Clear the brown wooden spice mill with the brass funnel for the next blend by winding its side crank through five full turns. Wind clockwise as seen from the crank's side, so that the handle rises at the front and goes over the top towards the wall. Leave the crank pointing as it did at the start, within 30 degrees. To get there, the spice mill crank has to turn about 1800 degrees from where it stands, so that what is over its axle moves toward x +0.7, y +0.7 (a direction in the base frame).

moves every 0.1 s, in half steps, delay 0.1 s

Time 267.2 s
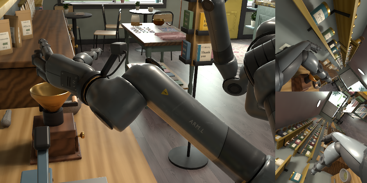C520 R522503560401487499498505600096t517487622i529606624m506607625r482607621e596595543 L464539422494489599600507507096t517513622i529394624m506393625r482393621e571580350

hold
Lt507496501i500497499m500499500
Lt537474501i501488494m500491498r500496499
Lt558444488i503473483m500475493r499487495
Lt550419467i504469477m500467487r497473485
Lt510413454i503477481m500471484r497471480
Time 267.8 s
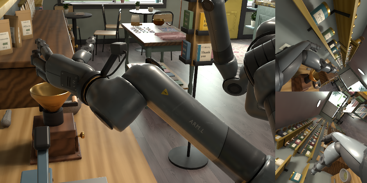C520 R522503560401487499498505600096t517487622i529606624m506607625r482607621e596595543 L464539422494489599600507507089t555488623i530383618m506381623r481388619e571580350

Lt482437464m500480484
Lt476468482i501494494m500488489r499489490
Lt488490495m500495495
Lt494496498i501495494m500498498
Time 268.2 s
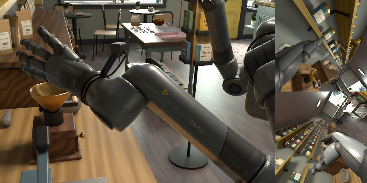C520 R522503560401487499498505600096t517487622i529606624m506607625r482607621e596595543 L464539422494489599600507507028t564400576i533362603m506349603r478358599e571580350

L499502513497498501500
L496508535491496499500t497499500i500499499
L497512545488496500500i500500499
L498512543490496501500t499500500
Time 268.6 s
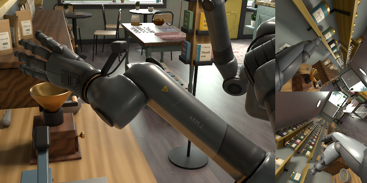C520 R522503560401487499498505600096t517487622i529606624m506607625r482607621e596595543 L464540425492492599599507508027t559397574i533359599m506347601r478356597e571576348

L497510537491496499500i500498497e485426470
L499510537491498499500
L502510536493498500500e482516508
L500510539493496500500e478568529
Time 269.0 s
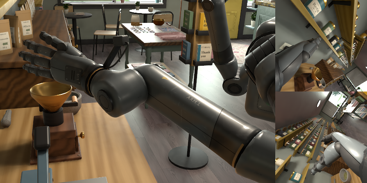C520 R522503560401487499498505600096t517487622i529606624m506607625r482607621e596595543 L463543434491500600599508509028t558397574i533358597m506347601r478356597e567563342

L497518561486494501500e461608554
L496526586477492500500e443616573
L498530598474490501500e434596577
L501530600474490501500e432568572
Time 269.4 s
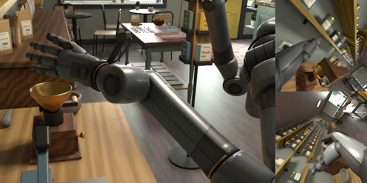C520 R522503560401487499498505600096t517487622i529606624m506607625r482607621e596595543 L463547447487510599599509512028t558397574i533357596m506347601r478356597e559582353

L503530597474490501500e434548566
L505528594474490501500e431530562
L506532589474490501500e432520560
L506534589474490501500
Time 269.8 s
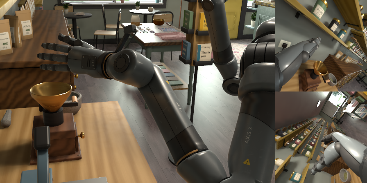C520 R522503561401487499498505600096t517487622i529606624m506607625r482607621e596595543 L464554468480529594598513517028t558397574i533357596m506347601r478356597e545593368

L506534589474492501500e439516573
L507534587474492501500
L510534585474492501500
L512534583474492501500
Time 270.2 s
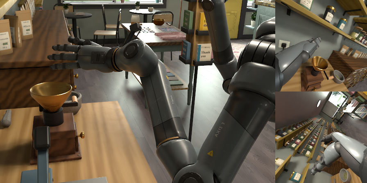C520 R522503560401487499498505600096t517487622i529606624m506607625r482607621e596595543 L465563486474546585596517521028t558397574i533357596m506347601r478356597e531597383

L511536580473492498500
L510538578472492500500
L511538576472492500500e460488581
L511538576472490500500e466486582
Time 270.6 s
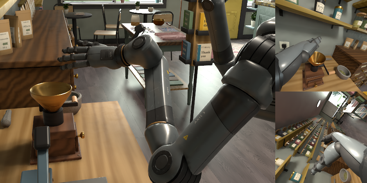C520 R522503560401487499498505600096t517487622i529606624m506607625r482607621e596595542 L467571503468561572595522523028t558397574i533357596m506347601r478356597e521596400

L510538573472490500500e474484584
L512538570472490500500
L514540566472490500500
L513542565469492501500
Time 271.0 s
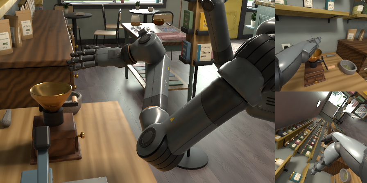C520 R522503561401487499498505600096t517487622i529606624m506607625r482607621e596595543 L469580518463575555593527525028t558397574i533357596m506347601r478356597e515593418

L510544562468490500500
L510544559469490501500
L512546555469490501500
L509548552468490500500e510468578
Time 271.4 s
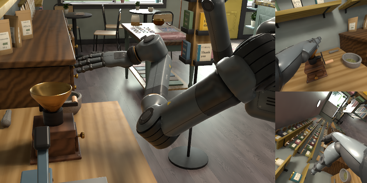C520 R522503561401487499498505600096t517487622i529606624m506607625r482607621e596595543 L471590531459584534591534525028t558397574i533357596m506347601r478356597e516589436

L508548546465488500500e508460577
L504550541463488499500e517460577
L500554535463488499500
L498556531465488500500
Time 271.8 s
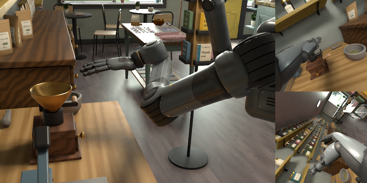C520 R522503560401487499498505600096t517487622i529606624m506607625r482607621e596595543 L472601540456590507588541524028t558397574i533357596m506347601r478356597e519581453

L496554535477492500500
L495550541490498501500e542464559
L493542535e533466547
L490530524e530474536
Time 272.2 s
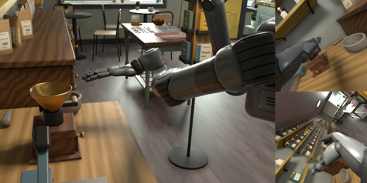C520 R522503561401487499498505600096t517487622i529606624m506607625r482607621e596595543 L471612547456589488587545521028t558397574i533357596m506347601r478356597e528574469

L493518512e518486520
hold
hold
L500500500
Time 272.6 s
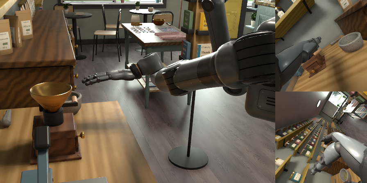C520 R522503561401487499498505600096t517487622i529606624m506607625r482607621e596595543 L470616551456589489586546521028t558397574i533357596m506347601r478356597e533570474

hold
hold
L501526494495504501500e494506494
L503554488490510501500e489514487
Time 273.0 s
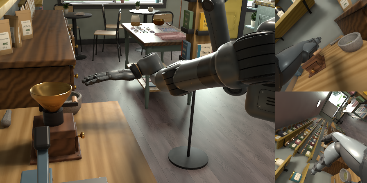C520 R522503561401487499498505600096t517487622i529606624m506607625r482607621e596595543 L470617551456589489587546521028t558397574i533357596m506347601r478356597e533570474

L500580484493516505500e485524478
L495596481498520508500e486526473
L484596477499522509500e479522472
L470580476499522509500e480522470
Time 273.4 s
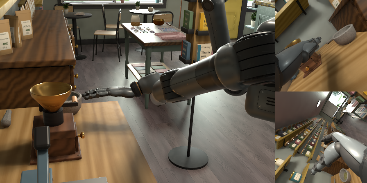C520 R522503561401487499498505600096t517487622i529606624m506607625r482607621e596595543 L469635547450586490586550507028t558397574i533357596m506347601r478356597e530574470

L454546475499514506500
L447508480500506504500
L466470494501498503500
L491446507500490500500
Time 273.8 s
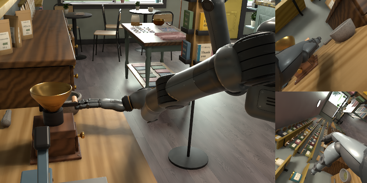C520 R522503560401487499498505600096t517487622i529606624m506607625r482607621e596595543 L460642542446584494584554500028t558397574i533357596m506347601r478356597e527577465

L493424512501484498500
L482408508501482498500m500496496r500498498
L465406500500484496500
L448414493499488495500
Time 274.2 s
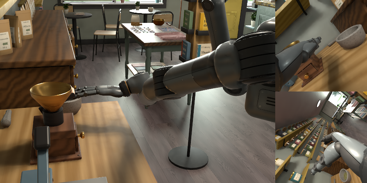C520 R522504561401487499498505600096t517487622i529606624m506607625r482607621e596595543 L457627544450586489585551510025t558397574i533357596m506353608r479359601e524572467

L434428487500494493500m500494493
L426444480502500489500m500492492r500497496e460460486
L422464475502506489500m500491491r500496495
L418482470502510489500m500490489r500496495
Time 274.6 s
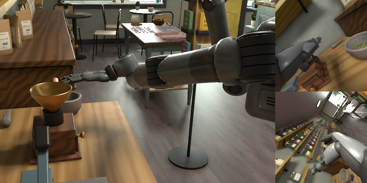C520 R522503561401487499498505600096t517487622i529606624m506607625r482607621e596595543 L445615542457590489589544513025t558397574i533357596m506354609r479359601e519563467

R499500497 L421502468501514487500m500489487r499494492
L430516466502518485500m500488485r499494492
L440530467500520484500r499493492
L449538468500522484500m500487483
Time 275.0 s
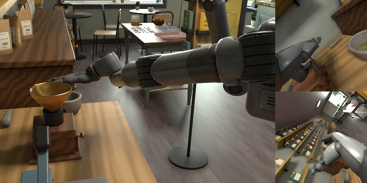C520 R523503561401487499498505600096t517487622i529606624m506607625r482607621e596595542 L433618536467594494594533504025t558397574i533357596m506354610r478357598e512562461

L459538471499518486500m500487482
L468536476500514488500m500486481
L470524480m500486480
Lm500485480
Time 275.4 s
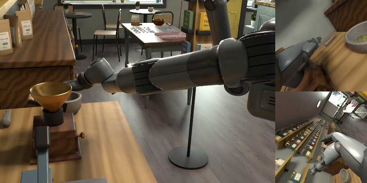C520 R524503560401486499498505600096t517487622i529606624m506607625r482607621e596595542 L430625533473596498596526494025t558397574i533357596m506353608r478351591e509564455

Lm500485479r500501501
Lm500485478r500502502
L477504489m500485478r500502503
L492496498504500498500m500486478r501506507
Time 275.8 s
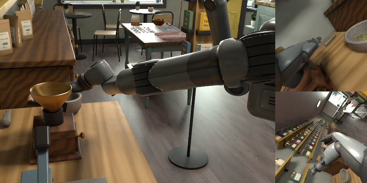C520 R524503561401486499498505600096t517487622i529606624m506607625r482607621e596595542 L430625533473596498596527493026t558397574i533357596m506352607r477350590e509564455

L509486508509496501500m500486479r501507509
L518472525514490508500m500487479e496490500
L516458535517486515500e510488522
R507498500 L512462542519488516500m500502503r500499500
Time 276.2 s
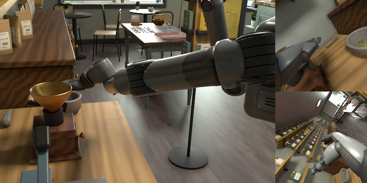C520 R521504560401487498498505600096t517487622i529606624m506607625r482607621e595595543 L431622536468595503595532501032t558397574i533357596m506339590r478357598e507563453

R507498504 L498466538518490517500m500507511r500499499
R502502504 L493480528514494513500m500508512
L491490516510498506500m500505507
L492496502m500502503
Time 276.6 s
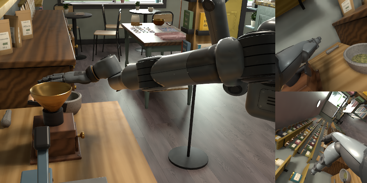C520 R523504561401487499498505600096t517487622i529606624m506607625r482607621e596595542 L431615544459590512591540511029t558397574i533357596m506346600r478356597e512563460

R498498496 L495498497
hold
L501500498
R500500500
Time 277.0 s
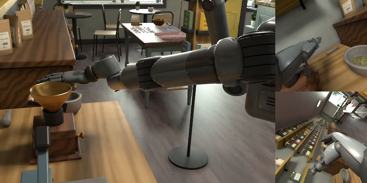C520 R522503560401487499498505600096t517487622i529606624m506607625r482607621e596595542 L430615544458590513591541511028t558397574i533357596m506347601r478356597e513563461

hold
hold
hold
hold
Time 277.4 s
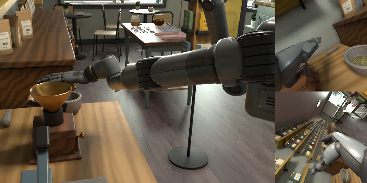C520 R522503560401487499498505600096t517487622i529606624m506607625r482607621e596595542 L430615544458590513591541511028t558397574i533357596m506347601r478356597e512563461

hold
L499500497
R500500500
hold
hold
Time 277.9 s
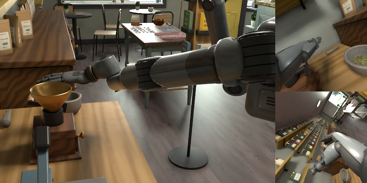C520 R522504561401487499498505600096t517487622i529606624m506607625r482607621e596595542 L430615543458590513591541511028t558397574i533357596m506347601r478356597e512563460

L502498501
R502498501
R500498500e493500505 L500498500e497502498
Re487502506 Le493506496
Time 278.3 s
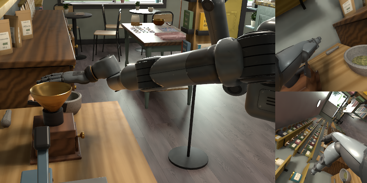C520 R522503561401487499498505600096t517487622i529606624m506607625r482607621e596595542 L430615543458590513591541511028t558397574i533357596m506347601r478356597e512563460

Re483504509 Le491510495
Re483502509 L500498500e491510495
Re481504509 Le490512494
Re478504510 Le488512493
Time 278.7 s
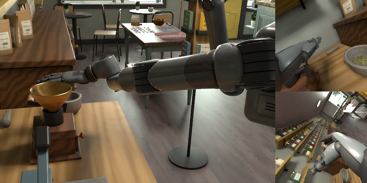C520 R522503560401487499498505600096t517487622i529606624m506607625r482607621e593596544 L430615543458590513591541511028t558397574i533357596m506347601r478356597e510565459

Re475504511 Le488516493
Re475502511 Le489516491
Re473502510 L500498500e489518491
R500498500e472502512 Le489520491
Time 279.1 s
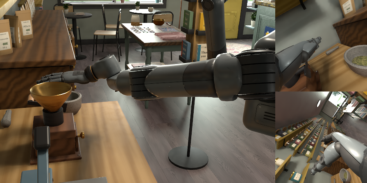C520 R522503560401487499498505600096t517487622i529606624m506607625r482607621e588597546 L430615543458590513591541511028t558397574i533357596m506347601r478356597e508568457

Re472502512 Le490522494
Re472500512 Le490522494
Re473500510 Le490524494
Re474500508 Le491526495
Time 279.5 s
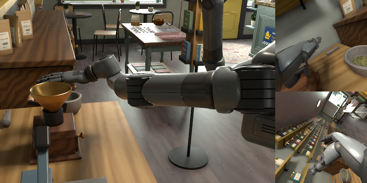C520 R522503561401487499498505600096t517487622i529606624m506607625r482607621e582598548 L430615543458590513591541511028t558397574i533357596m506347601r478356597e506572456

Re474500508 L501498498e491524495
Re477500507 Le493524496
R500498500e480500507 Le495524497
Re481500505 Le495522497
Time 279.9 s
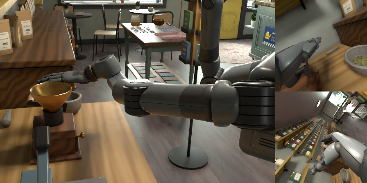C520 R522503561401487499498505600096t517487622i529606624m506607625r482607621e577598550 L430615543458590513591540511028t558397574i533357596m506347601r478356597e504578454

Re483500506 Le497524498
Re484500504 Le497524498
Re485500503 Le497524498
Re486500504 Le497524501
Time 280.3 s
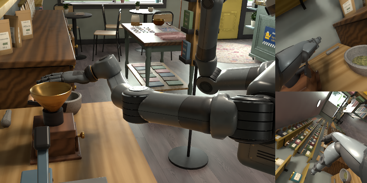C520 R522503561401487499498505600096t517487622i529606624m506607625r482607621e573598551 L430615543458590513591541511028t558397574i533357596m506347601r478356597e503583454

Re489500503 L501500498e497526501
Re490500501 Le498522499
Re490502501 Le499520502
Re493502500 Le499522502
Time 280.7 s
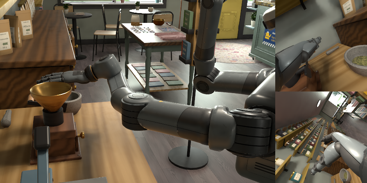C520 R522503561401487499498505600096t517487622i529606624m506607625r482607621e570598552 L430615543458590513591541512028t558397574i533357596m506347601r478356597e502588454

R501500498e493502500 L502500501e501522503
Re496502500 Le501518503
Re497500498 Le501516503
R500500500e497500498 L501500498e499514502
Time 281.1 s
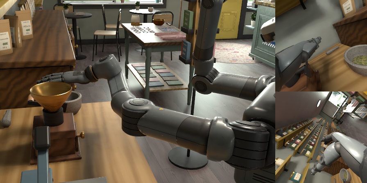C520 R522503560401487499498505600096t517487622i529606624m506607625r482607621e569598552 L430615543458590513591541512028t558397574i533357596m506347601r478356597e502593454

R500502500 Le500512500
Re498502499 Le500510500
hold
L500502500
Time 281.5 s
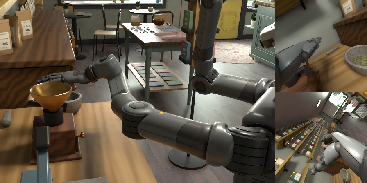C520 R522503560401487499498505600096t517487622i529606624m506607625r482607621e568598552 L430615543458590513591541512028t558397574i533357596m506347601r478356597e503595455

hold
hold
hold
L497502501
L481512501500496504500
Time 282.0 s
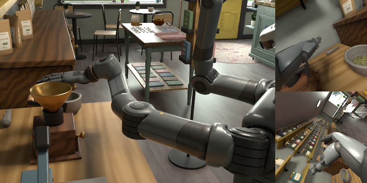C520 R522503561401487499498505600096t517487622i529606624m506607625r482607621e568598552 L430615543458590513591541512028t558397574i533357596m506347601r478356597e503595455

L464522502498492508500
L462534501496492507500
L469540501497494505500
L478548499500496504500
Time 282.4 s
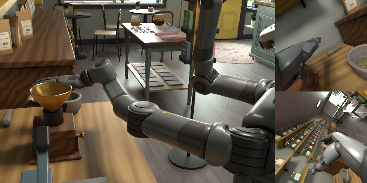C520 R522503561401487499498505600096t517487622i529606624m506607625r482607621e568598552 L423620543454588509588545515028t558397574i533357596m506347601r478356597e506597460

L483550497500500504500
L489546498
L489544496500500500500
L490530497r500503504
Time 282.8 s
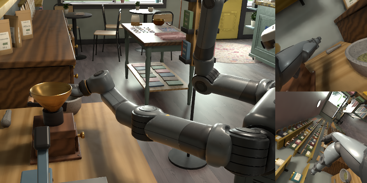C520 R523503560401486499498505600096t517487622i529606624m506607625r482607621e568598552 L421628543450586507586548515028t558397574i533357596m506347601r478351591e509602463

Lr501506508
L497510498r501507509
Lr501508510
L497516498r501507508
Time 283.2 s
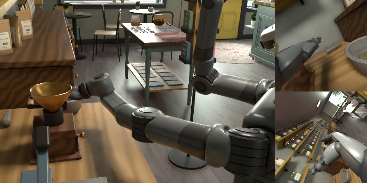C520 R523503560401486499498505600096t517487622i529606624m506607625r482607621e568598552 L420630543449586507586550515028t558397574i533357596m506347601r478351591e509603463

L496538500502498492500r501507509
L496562502503494488500r501508509
L509570505504494481500r501508510
L524562507505498475500r501509511
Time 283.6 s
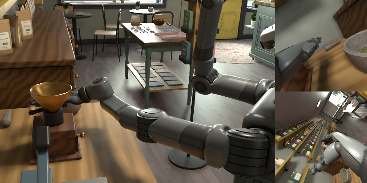C520 R523503560401487499498505600096t517487622i529606624m506607625r482607621e568598552 L420637543452588505587547517028t558397574i533357596m506347601r478352592e513606467

L539550509509500466500r501510511
L550538513513500459500
L558524516512500456500r501511513
L563514516513500454500r501512513
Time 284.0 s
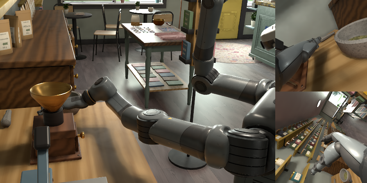C520 R523503560401486499498505600096t517487622i529606624m506607625r482607621e568598552 L430644546471595509594527519028t558397574i533357596m506347601r478352592e513607467

L564502517513500454500e486484485
L564494517514500453500r502515516e489478491
L564486517516500454500r502516517
L563480516516502454500r502518519
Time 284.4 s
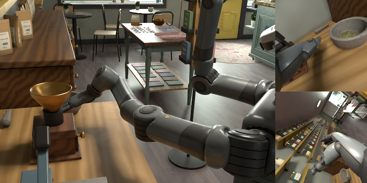C520 R522503560401487498498505600096t517487622i529606624m506607625r482607621e568598552 L443641549497599516598499519028t558397574i533357596m506347601r477351590e511603465

L559470514517502452500r502519520
L556462515518500453500r502520521
L548456512520498454500r502522522
L542454511519498456500r503523523
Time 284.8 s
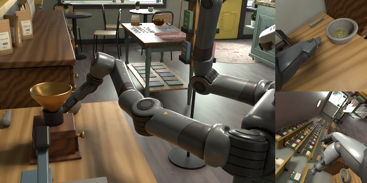C520 R522503560401487498498505600096t517487622i529606624m506607625r482607621e568598552 L452631551523594525595472516028t558397574i533357596m506347601r477350589e510597465

L536456510516498461500m500501501r503524523
L533464510514498469500r503524524
L528480512510496478500r503525524
Lr503526524
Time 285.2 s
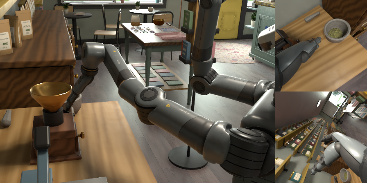C520 R521504560401487499498505600096t517487622i529606624m506607625r482607621e568598552 L455622551541585532588453511028t558397574i533357596m506347602r478351591e513589468

Lr503525523
Lr503525523
L525502512501494494500r503526523
L516498509500496507500
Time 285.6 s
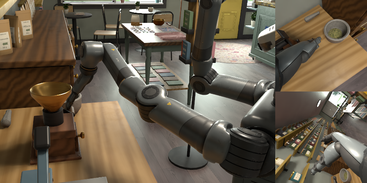C520 R521504560401487499498505600096t517487622i529606624m506607625r482607621e568598552 L454621551542585532588453511028t558397574i533357596m506347602r478352593e514588468

L506492506498496520500r503527523
L516484509494496529500r503526521
L534478513492496533500r502522516
L558494520490496533500r502520513
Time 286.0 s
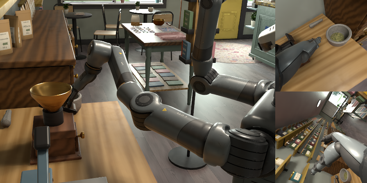C520 R521503560401487499498505600096t517487622i529606624m506607625r482607621e568598552 L454620551525592529594470514028t558397574i533357596m506347602r479365606e509592464

L575518526489496535500r502517512
L583544525489498535500r502517513e496534495
L583560525489496535500r502517515
L575576523490494533500
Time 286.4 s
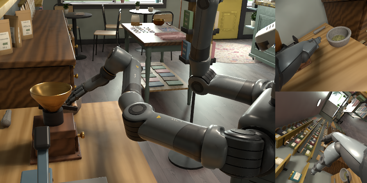C520 R518504560401488498498505600096t517487622i529606623m506607625r482607621e568598551 L458626552500598521599497515028t558397574i533357596m506347601r478352592e506598460

R528494503 L518490501499500502500r503522523
L513466501503500490500m500503504r503526528
L521480508m500502503r503525523
Lr502520516
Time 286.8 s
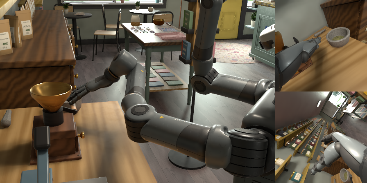C520 R523503560401486499498505600096t517487622i529606623m506607625r482607621e568598551 L460626552494598518599504512028t558397574i533357596m506347601r478357599e505599459

Lr503524518
R490504501 L496512500r502517511
R491500495 L500498496502494501500m500500499r499491493
L525492501500488512500r498482487
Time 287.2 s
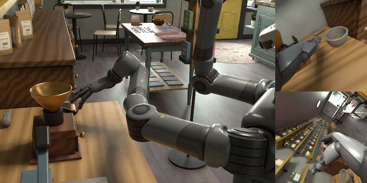C520 R522503561401487499498505600096t517487622i529606623m506607625r482607621e569598552 L461628553494598518599503515028t558397574i533357596m506347602r481380616e506600460

L541510510497488521500r498483486
R503500502 L539550513492492525500r499490491
L521582512490496529500r499493493e515534514
L492588502491498532500e511536509
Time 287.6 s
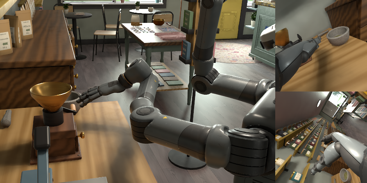C520 R522503560401487498498505600096t517487622i529606623m506607625r482607621e568598551 L467634555477596514596519521028t558397574i533357596m506347601r479359601e509603463

L467578492492498530500e510534503
R501500498 L453558489491498527500r500499499e510524503
L447538488492500525500
L447524488493500524500
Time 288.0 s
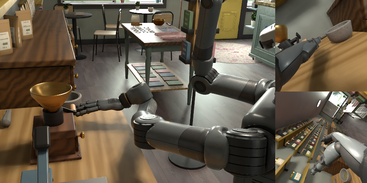C520 R522503560401487499498505600096t517487622i529606623m506607625r482607621e568598551 L459648553457590506589541520028t558397574i533357596m506347601r478356597e511609464

L462504489495498520500
L487472495497498517500
L507448500496500514500
L515432502496500514500m500497497
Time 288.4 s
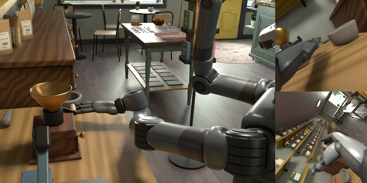C520 R521503561401487499498505600096t517487622i529606623m506607625r482607621e568598551 L453647551445584503583553518025t558397574i533357596m506353607r478356598e512611465

R505496496 L513424498497500512500m500495495
L503422495
L491422492m500494494e490462497
L479424488501498498500m500493493e488458493
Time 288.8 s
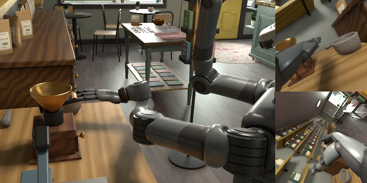C520 R522503561401487499498505600096t517487622i529606623m506607625r482607621e568598551 L454633552441581503580558517025t558397574i533357596m506353608r478359601e510606464

L469430486502498497500m500492492
L457440482503498495500m500493492
L446450478502498492500m500492489r500497496
L436460474503498490500r500496495
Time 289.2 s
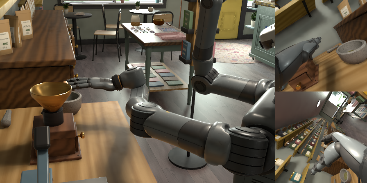C520 R522503561401487499498505600096t517487622i529606623m506607625r482607621e568598551 L448621551445583503582554517027t558397574i533357596m506350605r479359601e508599463

L450470478505498491500r499495494
L491474488504496493500m500492491r499495494
L517478494
L519482495r499495494
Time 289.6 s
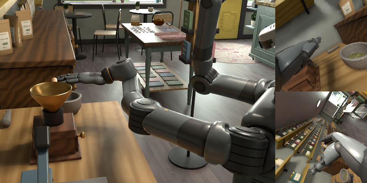C520 R521503561401487499498505600096t517487622i529606623m506607625r482607621e568598551 L442617549451587504586548517028t558397574i533357596m506347602r478357598e508596462

L511484493
L507486492502496504500m500494491r500496495
Lm500495492
L501490491
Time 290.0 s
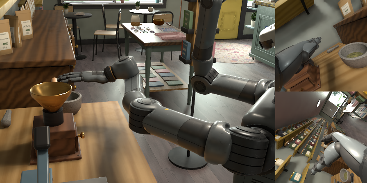C520 R522503561401487499498505600096t517487622i529606623m506607625r482607621e568598551 L444616549452587505587547517028t558397574i533357596m506346600r478356597e508595462

L504486493m500495494
L507482495m500495494
L507482495m500495494
Lm500497496
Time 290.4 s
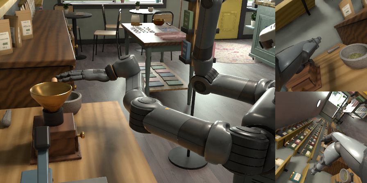C520 R522503561401487499498505600096t517487622i529606623m506607625r482607621e568598551 L445614549450587505586548518030t558397574i533357596m506342595r478354594e508595462

Lm500504505r500502502
Lm500506508r500503504
hold
hold
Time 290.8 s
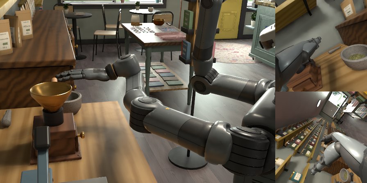C520 R522503560401487498498505600096t517487622i529606623m506607625r482607621e568598551 L445613549450586504585549519030t558397574i533357596m506344597r478355595e508594462

L502500508501504498500m500504504r500501501
L497502512501508498500m500503504
L479500504501506498500m500501501
L456502488501502498500
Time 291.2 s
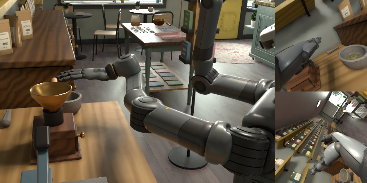C520 R522503561401487499498505600096t517487622i529606623m506607625r482607621e568598551 L445613551451587506586548516028t558397574i533357596m506348602r478356597e508594463

L433512479m500499499
L417528475e496504491
L412548476e499512502
L415562476r500502503e506524506
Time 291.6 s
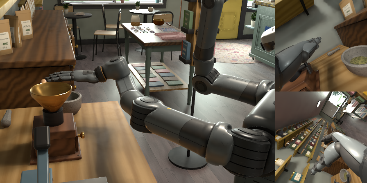C520 R523503560401487499498505600096t517487622i529606623m506607625r482607621e568598551 L433616548449586506586549515028t558397574i533357596m506347601r478352592e508595463

L432576478r501505507
L449586484r501504505
L468586491505500491500r501506508
L485582494507500488500r501507509
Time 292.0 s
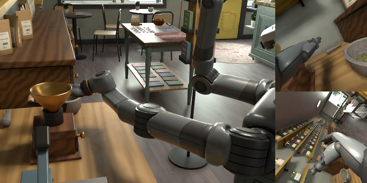C520 R523503560401486499498505600096t517487622i529606623m506607625r482607621e568598551 L421630544449586506586549515028t558397574i533357596m506347601r478351591e511601465

L504574500507500481500r501506508
L519566504509500473500r501508510
L534554509511498465500r501509511
L547542511511498458500
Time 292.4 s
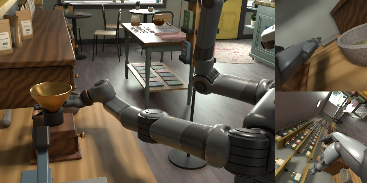C520 R523503560401486499498505600096t517487622i529606623m506607625r482607621e568598551 L425642546459591508590540517028t558397574i533357596m506347601r477350589e513606467

L555528513514500453500r501511513
L561514515515500451500
L562502513514500453500r502514517
L564494514514500453500r502517519
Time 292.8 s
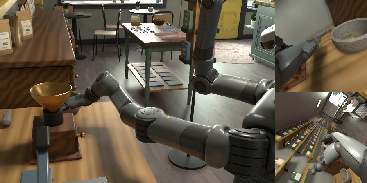C520 R522503560401486498498505600096t517487622i529606623m506607625r482607621e568598551 L437643549484598514597513518028t558397574i533357596m506347601r477349587e511604466

L562486513517500452500r502518520e486478487
L561480515517500452500r502519521
L559472514518500453500r502521523
L555464513519500451500r503523524
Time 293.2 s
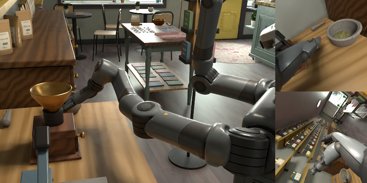C520 R522503560401487499498505600096t517487622i529606623m506607625r482607621e568598551 L448636551510597522598486516028t558397574i533357596m506347601r477349587e509599464

L547458511519500451500r503524525
L542454508519498456500r503525526
L535458507518496462500r503526526
L528464507515496470500r503527527
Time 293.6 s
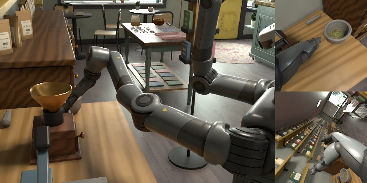C520 R521503560401487499498505600096t517487622i529606623m506607625r482607621e568598551 L454625552534589531591461511028t558397574i533357596m506347601r477349588e509593464

L510478503511496493500r503528526
L497488498505496515500r503529526
L492484498502496529500r503526522
L496472502498498531500r502522516
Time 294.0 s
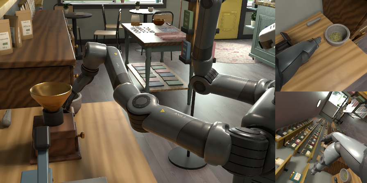C520 R521503560401487499498505600096t517487622i529606623m506607625r482607621e568598551 L452621550531588535593463510028t558397574i533357596m506347601r479363604e507592461

L514462508494498534500r502517511
L530462508490496533500r501510505
L521476503492498521500r499486491
Lr498479485
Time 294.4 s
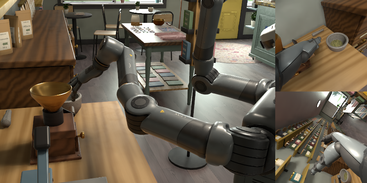C520 R523503561401486499498505600096t517487622i529606623m506607625r482607621e568598551 L455614552508595530599488512028t558397574i533357596m506347601r481382617e505593458

L495500497500498500500r498482486
L497502498r499491491
L501500498r499493493
hold
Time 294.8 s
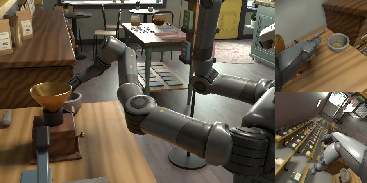C520 R521503560401487498498505600096t517487622i529606623m506607625r482607621e568598551 L454614552507595530598488513028t558397574i533357596m506347601r479360601e505592458

hold
L502500504
Le501494498
hold
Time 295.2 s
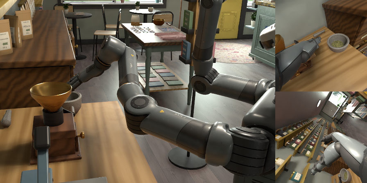C520 R522503560401487498498505600096t517487622i529606623m506607625r482607621e568598551 L454614552508595530599488513028t558397574i533357596m506347601r478356597e505592458

L500498500
L511502502498500503500
L531512507494498510500
L546530513492498518500
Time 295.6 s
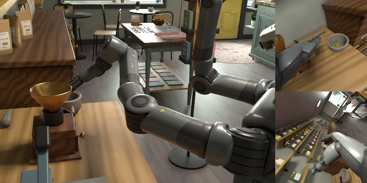C520 R522503560401487499498505600096t517487622i529606623m506607625r482607621e568598551 L456614552506596529599490513028t558397574i533357596m506347601r478356597e505592458

L557548517491498523500
L553570517489496526500
L540586514488496528500
L520598509487496530500e514540513
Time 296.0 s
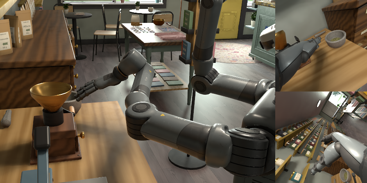C520 R522503560401487499498505600096t517487622i529606623m506607625r482607621e568598551 L466626555488597522598509515028t558397574i533357596m506347601r478356597e505598459

L500602504489496531500e514538513
L476592498489496531500
L454576492489496531500
L440554488492494530500
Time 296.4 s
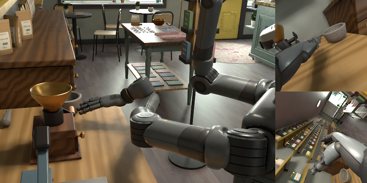C520 R522503560401487499498505600096t517487622i529606623m506607625r482607621e568598551 L464646555466593512593532516028t558397574i533357596m506347601r478356597e509606462

L438538487494496526500
L455506490492498525500
L480468495493498528500
L504448500494500526500
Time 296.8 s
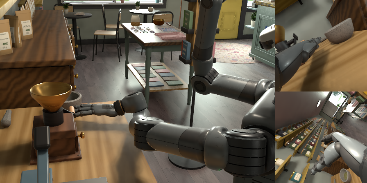C520 R522503560401487499498505600096t517487622i529606623m506607625r482607621e568598551 L452651553447585506584552515028t558397574i533357596m506347601r478356597e511611464

L519450504496500523500m500500499
L521440503497500517500m500500499r499495495e498472508
L516424500r499492492
L504414498497500501500r499491491
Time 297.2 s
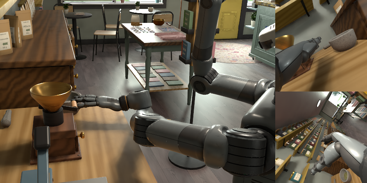C520 R521503561401487499498505600096t517487622i529606623m506607625r482607621e568598551 L455640553437577504577562515028t558397574i533357596m506347601r479366607e512608465

L485414494499500495500r499488488
L465422489500500488500r499487486
L447434483501502487500m500500501r498486485
L436446479502502485500r499487486
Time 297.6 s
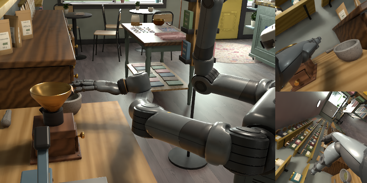C520 R523503561401486499498505600096t517487622i529606623m506607625r482607621e568598551 L452624553441581505580558515028t558397574i533357596m506347601r479363604e509600464

L428456476503500483500r499487484e488468488
L452462483504500486500
L500464496502500492500r499490486
L527468505m500499499
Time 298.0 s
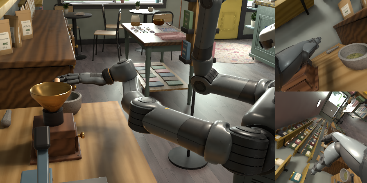C520 R521503561401487498498505600096t517487622i529606623m506607625r482607621e568598551 L442617550451587507586548517028t558397574i533357596m506348602r478358600e508595462

L526472504
Lm500500499r499489484
L508482498497500505500
L501488498r499488483
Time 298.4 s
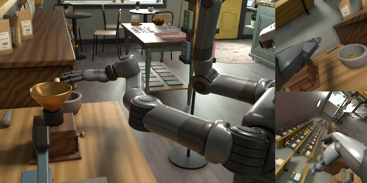C520 R522503561401487499498505600096t517487622i529606623m506607625r482607621e568598551 L446615551452588508587546517028t558397574i533357596m506347602r479360602e508593462

R498500496 L498490496r498487481
L508492498r498487480
L530496501r498486480
L528496500497502505500r498487480
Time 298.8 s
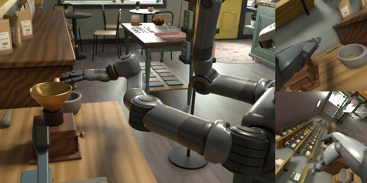C520 R522503561401487499498505600096t517487622i529606623m506607625r482607621e568598551 L447614552452587508587546517028t558397574i533357596m506347601r478354595e508593462

L501502498r500499498
L466502491r501506509
L445500487499500497500r501506509
L433500484500500496500
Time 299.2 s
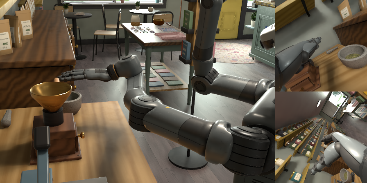C520 R522503560401487499498505600096t517487622i529606623m506607625r482607621e568598551 L445614550450586507586548516028t558397574i533357596m506347601r478351592e508593462

L419510480r500503503
L410528480r500503504
L410546480r500504504
R492502502 L424560483r501504505
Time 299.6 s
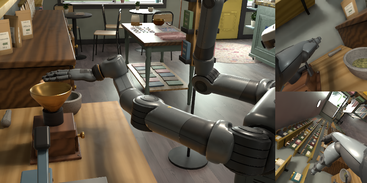C520 R523503560401486499498505600096t517487622i529606623m506607625r482607621e568598551 L430614547450586506586549517028t558397574i533357596m506347601r478352593e508594463

L443570487503502495500
L463576492502502497500r501505505
R497500501 L480580498r501505505
L492584502504502493500r501506505e507530504
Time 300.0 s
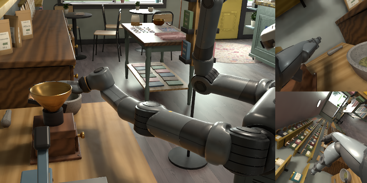C520 R522503560401487499498505600096t517487622i529606623m506607625r482607621e568598551 L419626543449586505585550516028t558397574i533357596m506347601r478353594e511600466

L500582504506500490500
L510570506506500485500r501505504
L520558509507502481500r501508507
R502500501 L532548512509502473500r501508509
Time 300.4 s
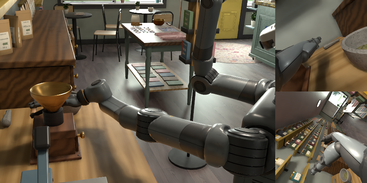C520 R522503560401487499498505600096t517487622i529606623m506607625r482607621e568598551 L420640544454589508588544516028t558397574i533357596m506347601r478351590e513605467

L546542516510500464500r501509511
L559530518510500459500r501509511
L565518520511500458500r501510512
L569502520512502456500r501510512
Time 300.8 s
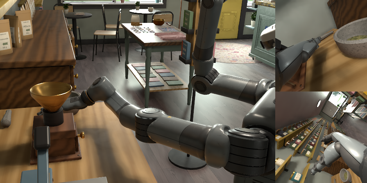C520 R522503560401487499498505600096t517487622i529606623m506607625r482607621e568598551 L430645546475596513596523518028t558397574i533357596m506347601r478352591e512605466

L572490519513502454500r501511513
L571482521513502454500
L568476519514502457500r501511513
L563468519514502457500r502514515e496472495
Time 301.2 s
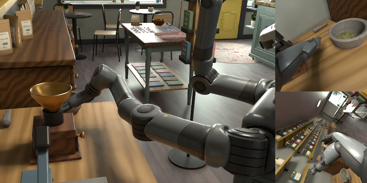C520 R522503560401487499498505600096t517487622i529606623m506607625r482607621e568598551 L443640550502598520598494518028t558397574i533357596m506347601r478352591e509601464

L560460517516502456500r502515516
L556450515516502456500r502515517
L553442512518502457500r502516518
L546446513517500463500r502516518
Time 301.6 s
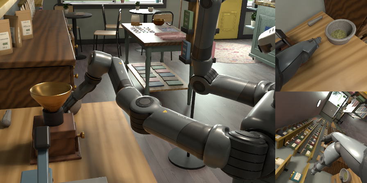C520 R521503560401487498498505600096t517487622i529606623m506607625r482607621e568598551 L452629551528591529593467514028t558397574i533357596m506347601r478352591e508594463

L537458512514498469500r502516518
L523474509511498485500r502517518
L503486502507498509500r502518519
L493486500503498527500r502516517
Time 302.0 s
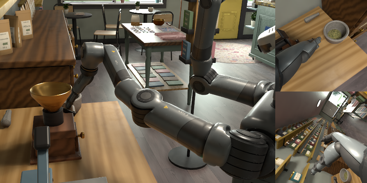C520 R521503560401487499498505600096t517487622i529606623m506607625r482607621e568598551 L454621551539585535589455510028t558397574i533357596m506347601r478354595e510589464

L491476499499498534500r502514513
L500470500495496536500
L518464506490496536500r500503503
L522472506491498527500r499491492
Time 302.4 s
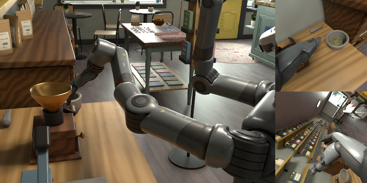C520 R523503561401487499498505600096t517487622i529606623m506607625r482607621e568598551 L453616551516593533597479511028t558397574i533357596m506347601r480370610e505591457

L511486502495498513500r499487488
Lr499489489
hold
hold
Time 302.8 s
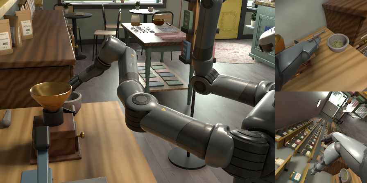C520 R522503560401487498498505600096t517487622i529606623m506607625r482607621e568598551 L454614552507595530599488513028t558397574i533357596m506347601r478357598e505590457

hold
hold
L506500506
R503500502 L508500507
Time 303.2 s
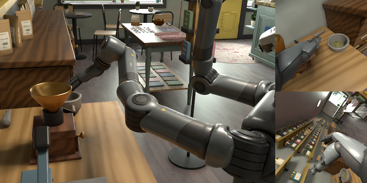C520 R522503560401487498498505600096t517487622i529606623m506607625r482607621e568598551 L454614552508595530598488513028t558397574i533357596m506347601r478356597e505590457

hold
hold
hold
L521506503496500507500
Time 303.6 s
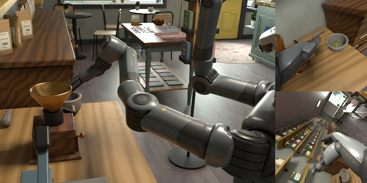C520 R522503560401487499498505600096t517487622i529606623m506607625r482607621e568598551 L455614552508595530598488513028t558397574i533357596m506347601r478356597e505590458

L542516508493498517500
L553536512490496522500e499516502
L554554515489496526500e501522505
L546574516488498528500e507528511
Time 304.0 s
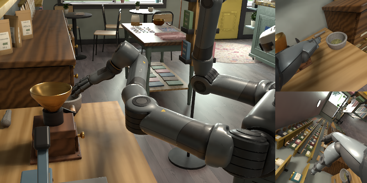C520 R522503560401487499498505600096t517487622i529606623m506607625r482607621e568598551 L463619554496597524599501515028t558397574i533357596m506347601r478356597e505592458

L532592512488496528500
L508598507489496531500
L486600501489496531500
L457590494489496531500
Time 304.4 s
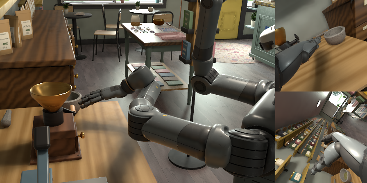C520 R522503561401487499498505600096t517487622i529606623m506607625r482607621e568598551 L467638556473595516596524516028t558397574i533357596m506347601r478356597e507600461

L437576489489496531500e516532516
L430550485492496530500e513524510
L436520486493496528500e512514507
L470478492494498526500
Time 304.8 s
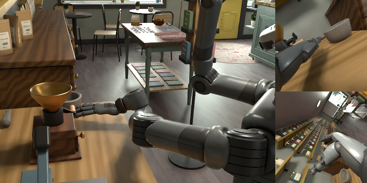C520 R522503561401487499498505600096t517487622i529606623m506607625r482607621e568598551 L454652553453588507587546516028t558397574i533357596m506347601r478356597e510608464

L506438501494498526500
L527428505496500523500
L532424505497500521500m500500501
L524420502m500499500r499492491e497462501
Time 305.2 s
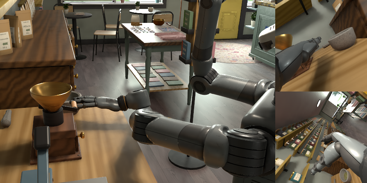C520 R521503561401487499498505600096t517487622i529606623m506607625r482607621e568598551 L454642553439579504578560514028t558397574i533357596m506348602r479363605e511606465

L513414501498500503500e496452500
L490414494498498496500r499490488
L469420489500500493500m500500499r499489488
L446430485502500489500
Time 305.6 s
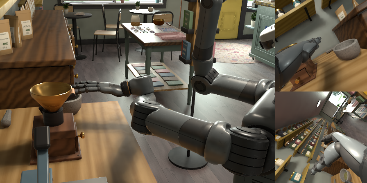C520 R522503561401487499498505600096t517487622i529606623m506607625r482607621e568598551 L455625554438579504578561514028t558397574i533357596m506347602r479364605e510598465

L429442479503500488500m500500499r499489488
L416462477501500487500r499491489
L422480475502500485500r499492490
L484492491504500486500r499493492
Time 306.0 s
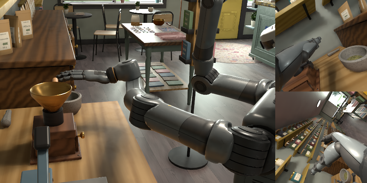C520 R522503561401487499498505600096t517487622i529606623m506607625r482607621e568598551 L442614551445583505583554515028t558397574i533357596m506347601r478354594e508592463

L547500507504500489500r499495493e499490497
L551502511r500499500
R506498501 L524500507r501505507
Lr501506507
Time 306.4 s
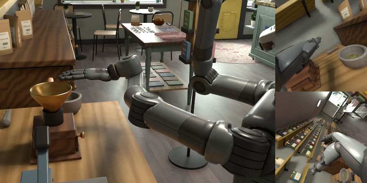C520 R522503560401487498498505600096t517487622i529606623m506607625r482607621e568598551 L447613551450586507586549516028t558397574i533357596m506347601r477350590e508591462

Lr500504505
L500502500
hold
hold
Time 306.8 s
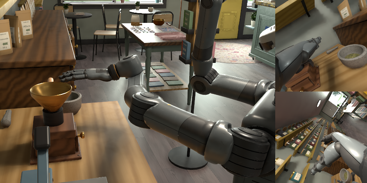C520 R522503560401487499498505600096t517487622i529606623m506607625r482607621e568598551 L447614551450586507586548516028t558397574i533357596m506347601r478355596e508591462

L498500499
R498500499 L498500496
L498500496
hold
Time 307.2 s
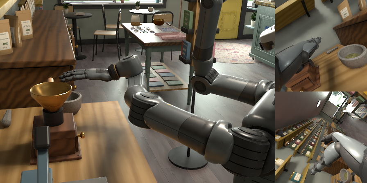C520 R522503561401487499498505600096t517487622i529606623m506607625r482607621e568598551 L447614551450586507586548516028t558397574i533357596m506347601r478355597e508591462

L500500500
L486498496
L458496489499500497500
L434500482500500496500
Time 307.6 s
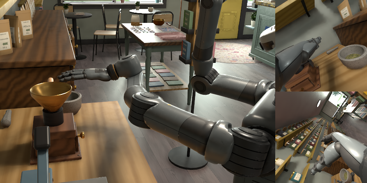C520 R522503560401487499498505600096t517487622i529606623m506607625r482607621e568598551 L445614551450587507586548516028t558397574i533357596m506347601r478355597e508591462

L422506480
R500500500 L418520478r500501501
L417534479
L425550482
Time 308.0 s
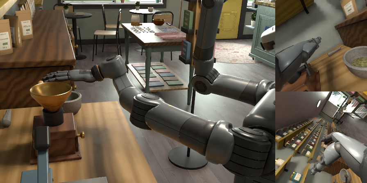C520 R523503561401486499498505600096t517487622i529606623m506607625r482607621e568598551 L430615547451587506586548516028t558397574i533357596m506347601r478355596e508592463

L438562482
L457570486501502498500
L475574492
L484576495
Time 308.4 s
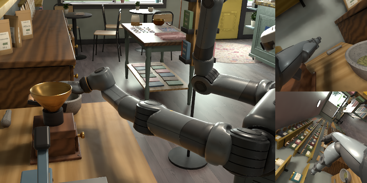C520 R523503561401486499498505600096t517487622i529606623m506607625r482607621e568598551 L421627544450586506586549516028t558397574i533357596m506347601r478355595e511599466

L490576497503502490500r500503504e505526503
L498570499506502485500r501504505e503520499
L504560500509502477500e499512497
L517554503510500467500r501507509e496500495
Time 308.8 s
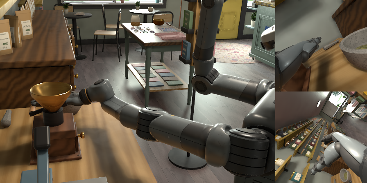C520 R523503560401486499498505600096t517487622i529606623m506607625r482607621e568598551 L421639545452588507587546516028t558397574i533357596m506347601r477350589e513605467

L535548507512500460500r501510513e486496487
L548538509513500454500r501511515e481490484
L557524513515500451500r502512516
L564508514515500451500
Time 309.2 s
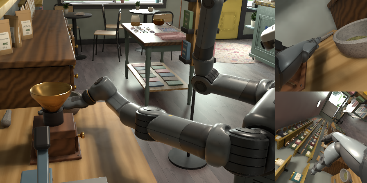C520 R523503560401486499498505600096t517487622i529606623m506607625r482607621e568598551 L430644547472595511595525518028t558397574i533357596m506347601r477347585e511604466

L565496515515500451500
L565486515515500451500r502514518
R497500501 L564478514517500452500
R500500500 L564470514517500452500r502517520
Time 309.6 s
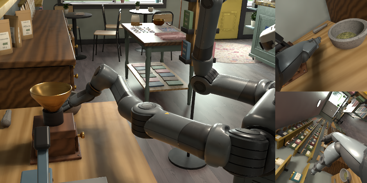C520 R522503560401487498498505600096t517487622i529606623m506607625r482607621e568598551 L443640550501598519598496518028t558397574i533357596m506347601r477348586e509599464

R502500501 L559462514516500454500
L553454512517500455500r502517520
L551446511519498456500r502518520
L543448509519498460500r502520521
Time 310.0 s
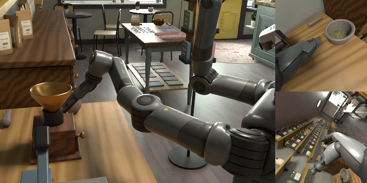C520 R521503560401487499498505600096t517487622i529606623m506607625r482607621e568598551 L452629552527592528594468514028t558397574i533357596m506347601r477349588e509593463

L534458509515498467500r502521522
L519474504512496484500r503523523
L502486501507496509500r503524523
L490488497502498524500r503524522e470506464
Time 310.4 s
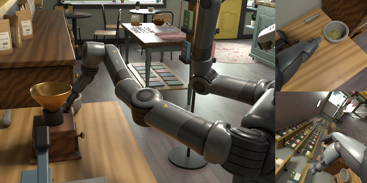C520 R521503560401487499498505600096t517487622i529606623m506607625r482607621e568598551 L454621551538586535589456510028t558397574i533357596m506347601r478353594e509589463

L489478498498498531500r503524519
L502466504496498535500r502520513
L524460507490496536500r502514508
L526468506490496529500r499493496
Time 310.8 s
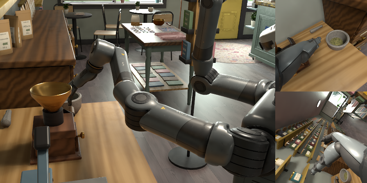C520 R522503561401487499498505600096t517487622i529606623m506607625r482607621e568598551 L452617551517593532597479511028t558397574i533357596m506347601r481380615e505589457

L512486503r498482488
L499498497r498481487
Lr499489491
Lr499491491
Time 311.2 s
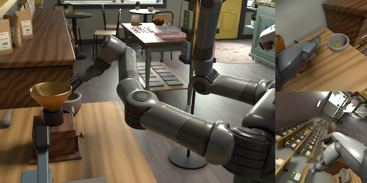C520 R522503560401487498498505600096t517487622i529606623m506607625r482607621e568598551 L454614552507595529598488513028t558397574i533357596m506347601r479362604e504588457

L514504504498500503500
L536512510496500511500
L553528517492498518500r500499499
L556548519489496523500
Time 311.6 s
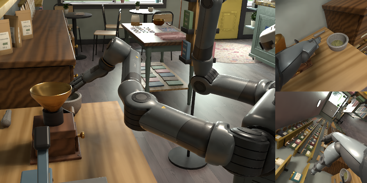C520 R522503560401487498498505600096t517487622i529606623m506607625r482607621e568598551 L459615553502596527599494513028t558397574i533357596m506347601r478356597e504589456

L550570518489496526500
L537586512490498529500
L519596507489498531500e508538514
L496602502489496531500e513538517
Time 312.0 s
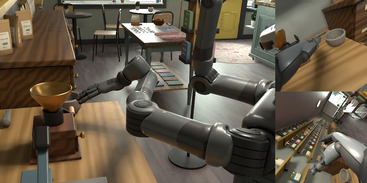C520 R522503561401487499498505600096t517487622i529606623m506607625r482607621e568598551 L467631555482596519598515515028t558397574i533357596m506347601r478356597e505596459

L472598497490494529500
L448586490490496529500
L432562486491496527500
L428536484492496525500
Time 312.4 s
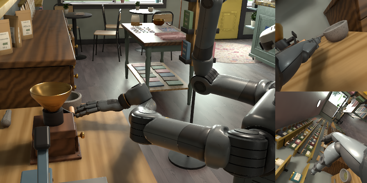C520 R522503561401487499498505600096t517487622i529606623m506607625r482607621e568598551 L459650554461591510591538516028t558397574i533357596m506347601r478356597e508604462

L452496488492496525500
L490454497493498528500
L522430506494500526500e502470508
L534424506494500526500
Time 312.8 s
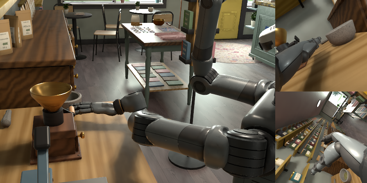C520 R521503561401487499498505600096t517487622i529606623m506607625r482607621e568598551 L452648552444583505583555514027t558397574i533357596m506349603r479360602e511607464

L530416504495500520500r499493492
L521412500498500508500r499491490
L502408497500500500500r499490489
Re500502500 L479414492500500493500e490452489
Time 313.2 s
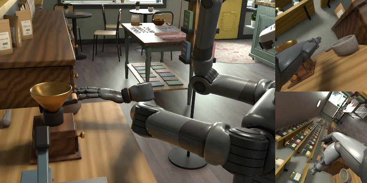C520 R522503561401487499498505600096t517487622i529606623m506607625r482607621e568598551 L456632554437578504577562514028t558397574i533357596m506347601r479365606e510600465

L457422486501500491500r499489488
L437436481502500489500r499490489
L423454478503500488500r499489488
R497500498 L413470474502500485500r499490489
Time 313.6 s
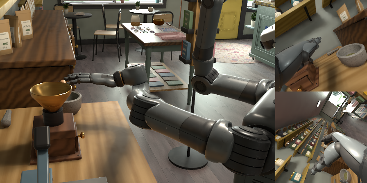C520 R523503561401486499498505600096t517487622i529606623m506607625r482607621e568598551 L448617552442582505581556515028t558397574i533357596m506347601r479360600e508592463

R495500497 L446486482502500485500
L513494498503500488500r499493492
L546500508r499495493
L534502509502500497500r500501502
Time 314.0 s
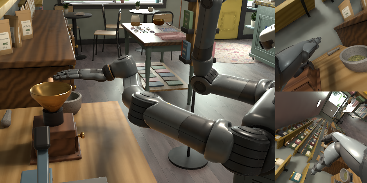C520 R521503560401487498498505600096t517487622i529606623m506607625r482607621e568598551 L443613550449586506585549516028t558397574i533357596m506347601r477349589e508590462

Lr501506508
L502502501r501506508
L502502501
hold
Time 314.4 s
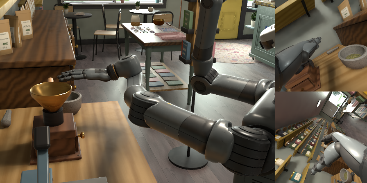C520 R522503560401487499498505600096t517487622i529606623m506607625r482607621e568598551 L446614551450586506586549516028t558397574i533357596m506347601r478355596e508590462

L488498497501500498500r500501501
L464496490500502496500e497492494
R498500499 L440500483500502496500e496494495
L424506479
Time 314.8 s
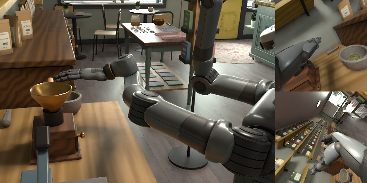C520 R522503561401487499498505600096t517487622i529606623m506607625r482607621e568598551 L441614550452587507587547515028t558397574i533357596m506347601r478356597e508589462

L418520478
L415536478501500498500r500499499
R493502500 L425550482
L438562482501500498500
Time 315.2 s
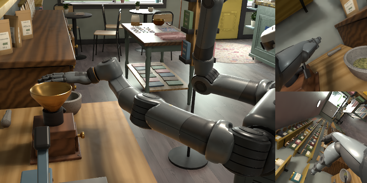C520 R523503561401486499498505600096t517487622i529606623m506607625r482607621e568598551 L426618546451587506587548516028t558397574i533357596m506347601r478356597e509592463

L457568486
R497500498 L473574491
L483576493
L490578494503502490500
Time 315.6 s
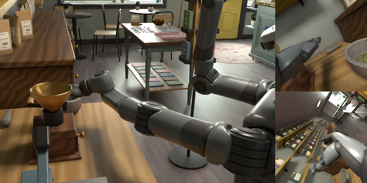C520 R523503561401486499498505600096t517487622i529606623m506607625r482607621e568598551 L420630545449586506586549516028t558397574i533357596m506347601r478353593e512600467

L496572495505502484500r500503504
L504562498509500477500
L516554500512500468500r501507509
L534550506513500459500e483488485
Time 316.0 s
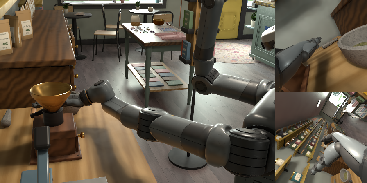C520 R523503560401486499498505600096t517487622i529606623m506607625r482607621e568598551 L423641545455589507589543516028t558397574i533357596m506347601r477348586e513605468

L546538508514500453500r501510514
L558524511513500450500r502512517
L562508513513500450500r502516520
L566496513515498451500r502514518
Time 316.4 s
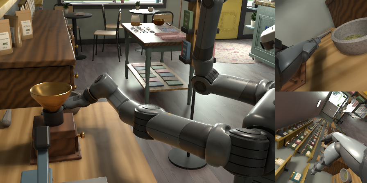C520 R522503560401486498498505600096t517487622i529606623m506607625r482607621e568598551 L434644548480597513597518517028t558397574i533357596m506347601r477347585e510602465

L566488513518498450500r502516519
L564482514518500450500
L560472512517500452500
L559464514517498452500r502516519
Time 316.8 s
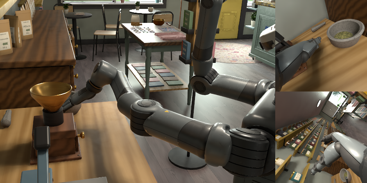C520 R522503560401487498498505600096t517487622i529606623m506607625r482607621e568598551 L446638551508597521598488516028t558397574i533357596m506347601r477349587e508597463

L555454513517498455500r502518520
L550448510519498456500r502519521
L542448508519498460500r502521523
L534460506515498467500r503521523
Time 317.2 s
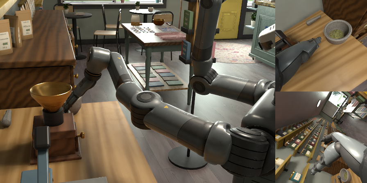C520 R521503560401487499498505600096t517487622i529606623m506607625r482607621e568598551 L454626552533589531592462512028t558397574i533357596m506347601r477349588e509591463

L519474504510496483500r503522523
L500488500505496507500r503523523
L490490497502496524500r503525523e469508461
L490480497500498532500r503523519
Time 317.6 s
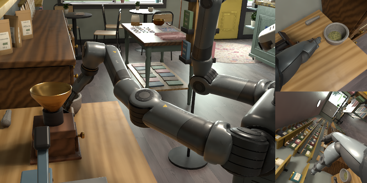C520 R521503560401487499498505600096t517487622i529606623m506607625r482607621e568598551 L453621551534587534591460509028t558397574i533357596m506347601r478359600e508589462

L503466502496498535500r502520514
L522462506490496536500r501508505
L524470507491496527500r499490492
L512486503495498513500r498479484
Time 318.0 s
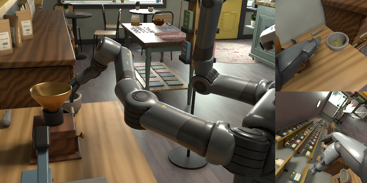C520 R523503561401487499498505600096t517487622i529606623m506607625r482607621e568598551 L454614552511595531598485511028t558397574i533357596m506347601r480378615e504588456

L499498497r498481485
Lr499489490
hold
hold
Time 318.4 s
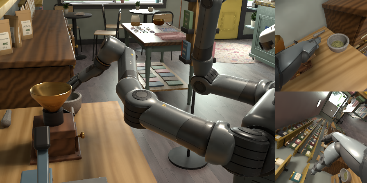C520 R521503560401487498498505600096t517487622i529606623m506607625r482607621e568598551 L454614552508595529599488512028t558397574i533357596m506347601r478356598e504587456

Lr500501500
L502500504
L504500505r500501500
Lr500496495
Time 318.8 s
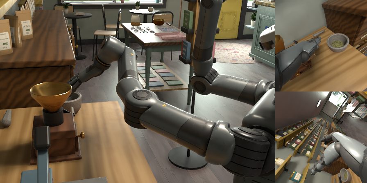C520 R522503560401487498498505600096t517487622i529606623m506607625r482607621e568598551 L454614552508595529599488512028t558397574i533357596m506347601r479360603e504587456

hold
hold
L521508503496498507500
L543518509493498517500
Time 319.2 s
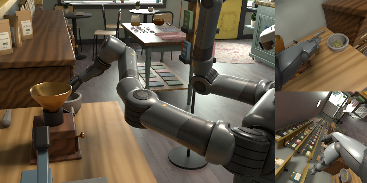C520 R522503560401487499498505600096t517487622i529606623m506607625r482607621e568598551 L455614552507595529599489513028t558397574i533357596m506347601r479359601e504587457

L554538515490496522500
L553558517490496524500
L545578515488496528500e506532510
L529594510487496530500e509534517
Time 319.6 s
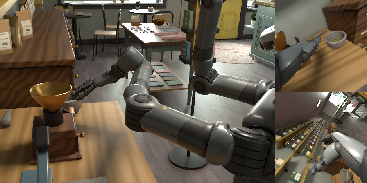C520 R522503560401487499498505600096t517487622i529606623m506607625r482607621e568598551 L465623555490597522599506515028t558397574i533357596m506347601r479359601e505591458

L506602506489496531500e511538520
L484604500490496529500
L457590494490496529500
L438574487491496527500
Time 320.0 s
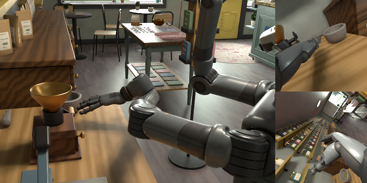C520 R522503560401487499498505600096t517487622i529606623m506607625r482607621e568598551 L464645555468594513594529516028t558397574i533357596m506347601r479359601e507599461

L430548485492496525500
L436518486493498524500
L471474494494498526500
L509440501493498528500e506476506
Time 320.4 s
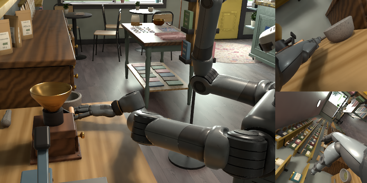C520 R522503560401487499498505600096t517487622i529606623m506607625r482607621e568598551 L450652552451587506587548516028t558397574i533357596m506347601r479359601e510606464

L529424506495500525500e501464505
L529424506496500519500r499494493
L520446502r499490488
Lr499488486
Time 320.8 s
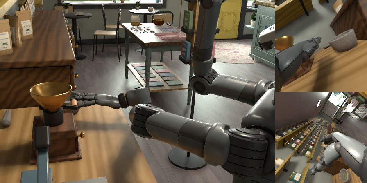C520 R522503561401487499498505600096t517487622i529606623m506607625r482607621e568598551 L454639553439579504579560514028t558397574i533357596m506347601r479365607e510601465

Lr499488485
Lr499488484
Lr499488484
Lr499488483
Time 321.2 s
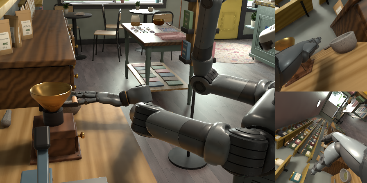C520 R522503561401487499498505600096t517487622i529606623m506607625r482607621e568598551 L455638554439579504579560514028t558397574i533357596m506347601r479363605e510600465

Lr499489483
L502494497r499489483
Lr499490484
Lr499491487
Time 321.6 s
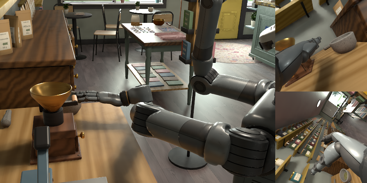C520 R522503561401487499498505600096t517487622i529606623m506607625r482607621e568598551 L455638554439579504579560514028t558397574i533357596m506347601r479360599e511600465

R502498497 Lr499491488
Lr499490487
L504498498r499488486
L518514501501498498500
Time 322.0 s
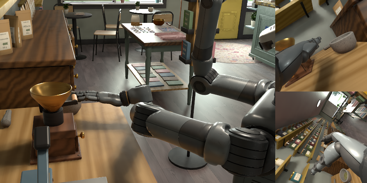C520 R522503561401487499498505600096t517487622i529606623m506607625r482607621e568598551 L455638554439579504579560513028t558397574i533357596m506347601r478359596e511600465

L538522506501498494500r499491490
L560508512503500488500r499494493
L573490517503502483500r500502504
R500500500 L576468517505500480500r501504508e507478509
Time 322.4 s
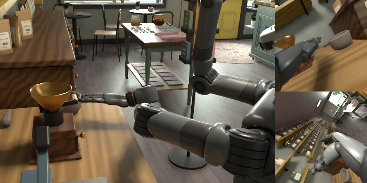C520 R522503560401487498498505600096t517487622i529606623m506607625r482607621e568598551 L464640555444583505582555515028t558397574i533357596m506347601r477347584e512601467

L570450515506502478500r501505508e503468506
R501498498 L558438511506504478500r501505507e499468502
R501500498 L544440507505502480500r501504506e500470500
L527454505505502484500
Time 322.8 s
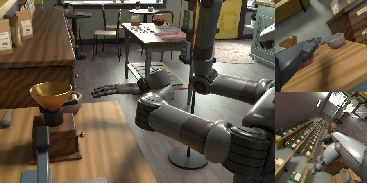C520 R522503560401487499498505600096t517487622i529606623m506607625r482607621e568598551 L479629559458590510590540516028t558397574i533357596m506347601r478354594e512596468

L517468503502502489500
L506482501501500494500r500500499
Lr500499498
L500500500500500500500
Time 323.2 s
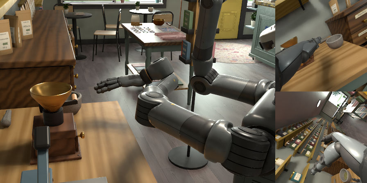C520 R522503560401487499498505600096t517487622i529606623m506607625r482607621e568598551 L482624560464593512593534516028t558397574i533357596m506347601r478356598e513592468

Lr500499498
hold
hold
hold
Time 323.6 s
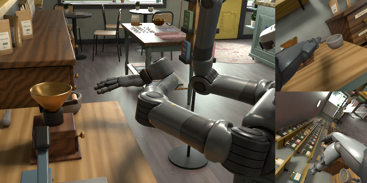C520 R522503560401487499498505600096t517487622i529606623m506607625r482607621e568598551 L482624560464593512593534516028t558397574i533357596m506347601r478358600e513592468

hold
hold
hold
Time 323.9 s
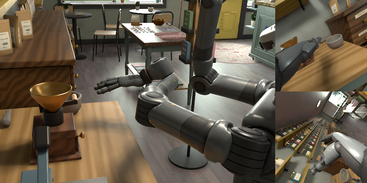C520 R522503560401487499498505600096t517487622i529606623m506607625r482607621e568598551 L482624560464593512593534516028t558397574i533357596m506347601r478358600e513592468

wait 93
Lr500498497
hold
hold
hold
hold
Lr500497497
hold
Lr500497496
hold
Lr500500499
Lr500501501
hold
hold
hold
hold
hold
hold
hold
hold
hold
hold
hold
hold
hold
hold
hold
hold
hold
hold
hold
hold
hold
hold
hold
hold
hold
hold
hold
hold
hold
hold
hold
hold
hold
hold
hold
hold
hold
hold
hold
hold
done
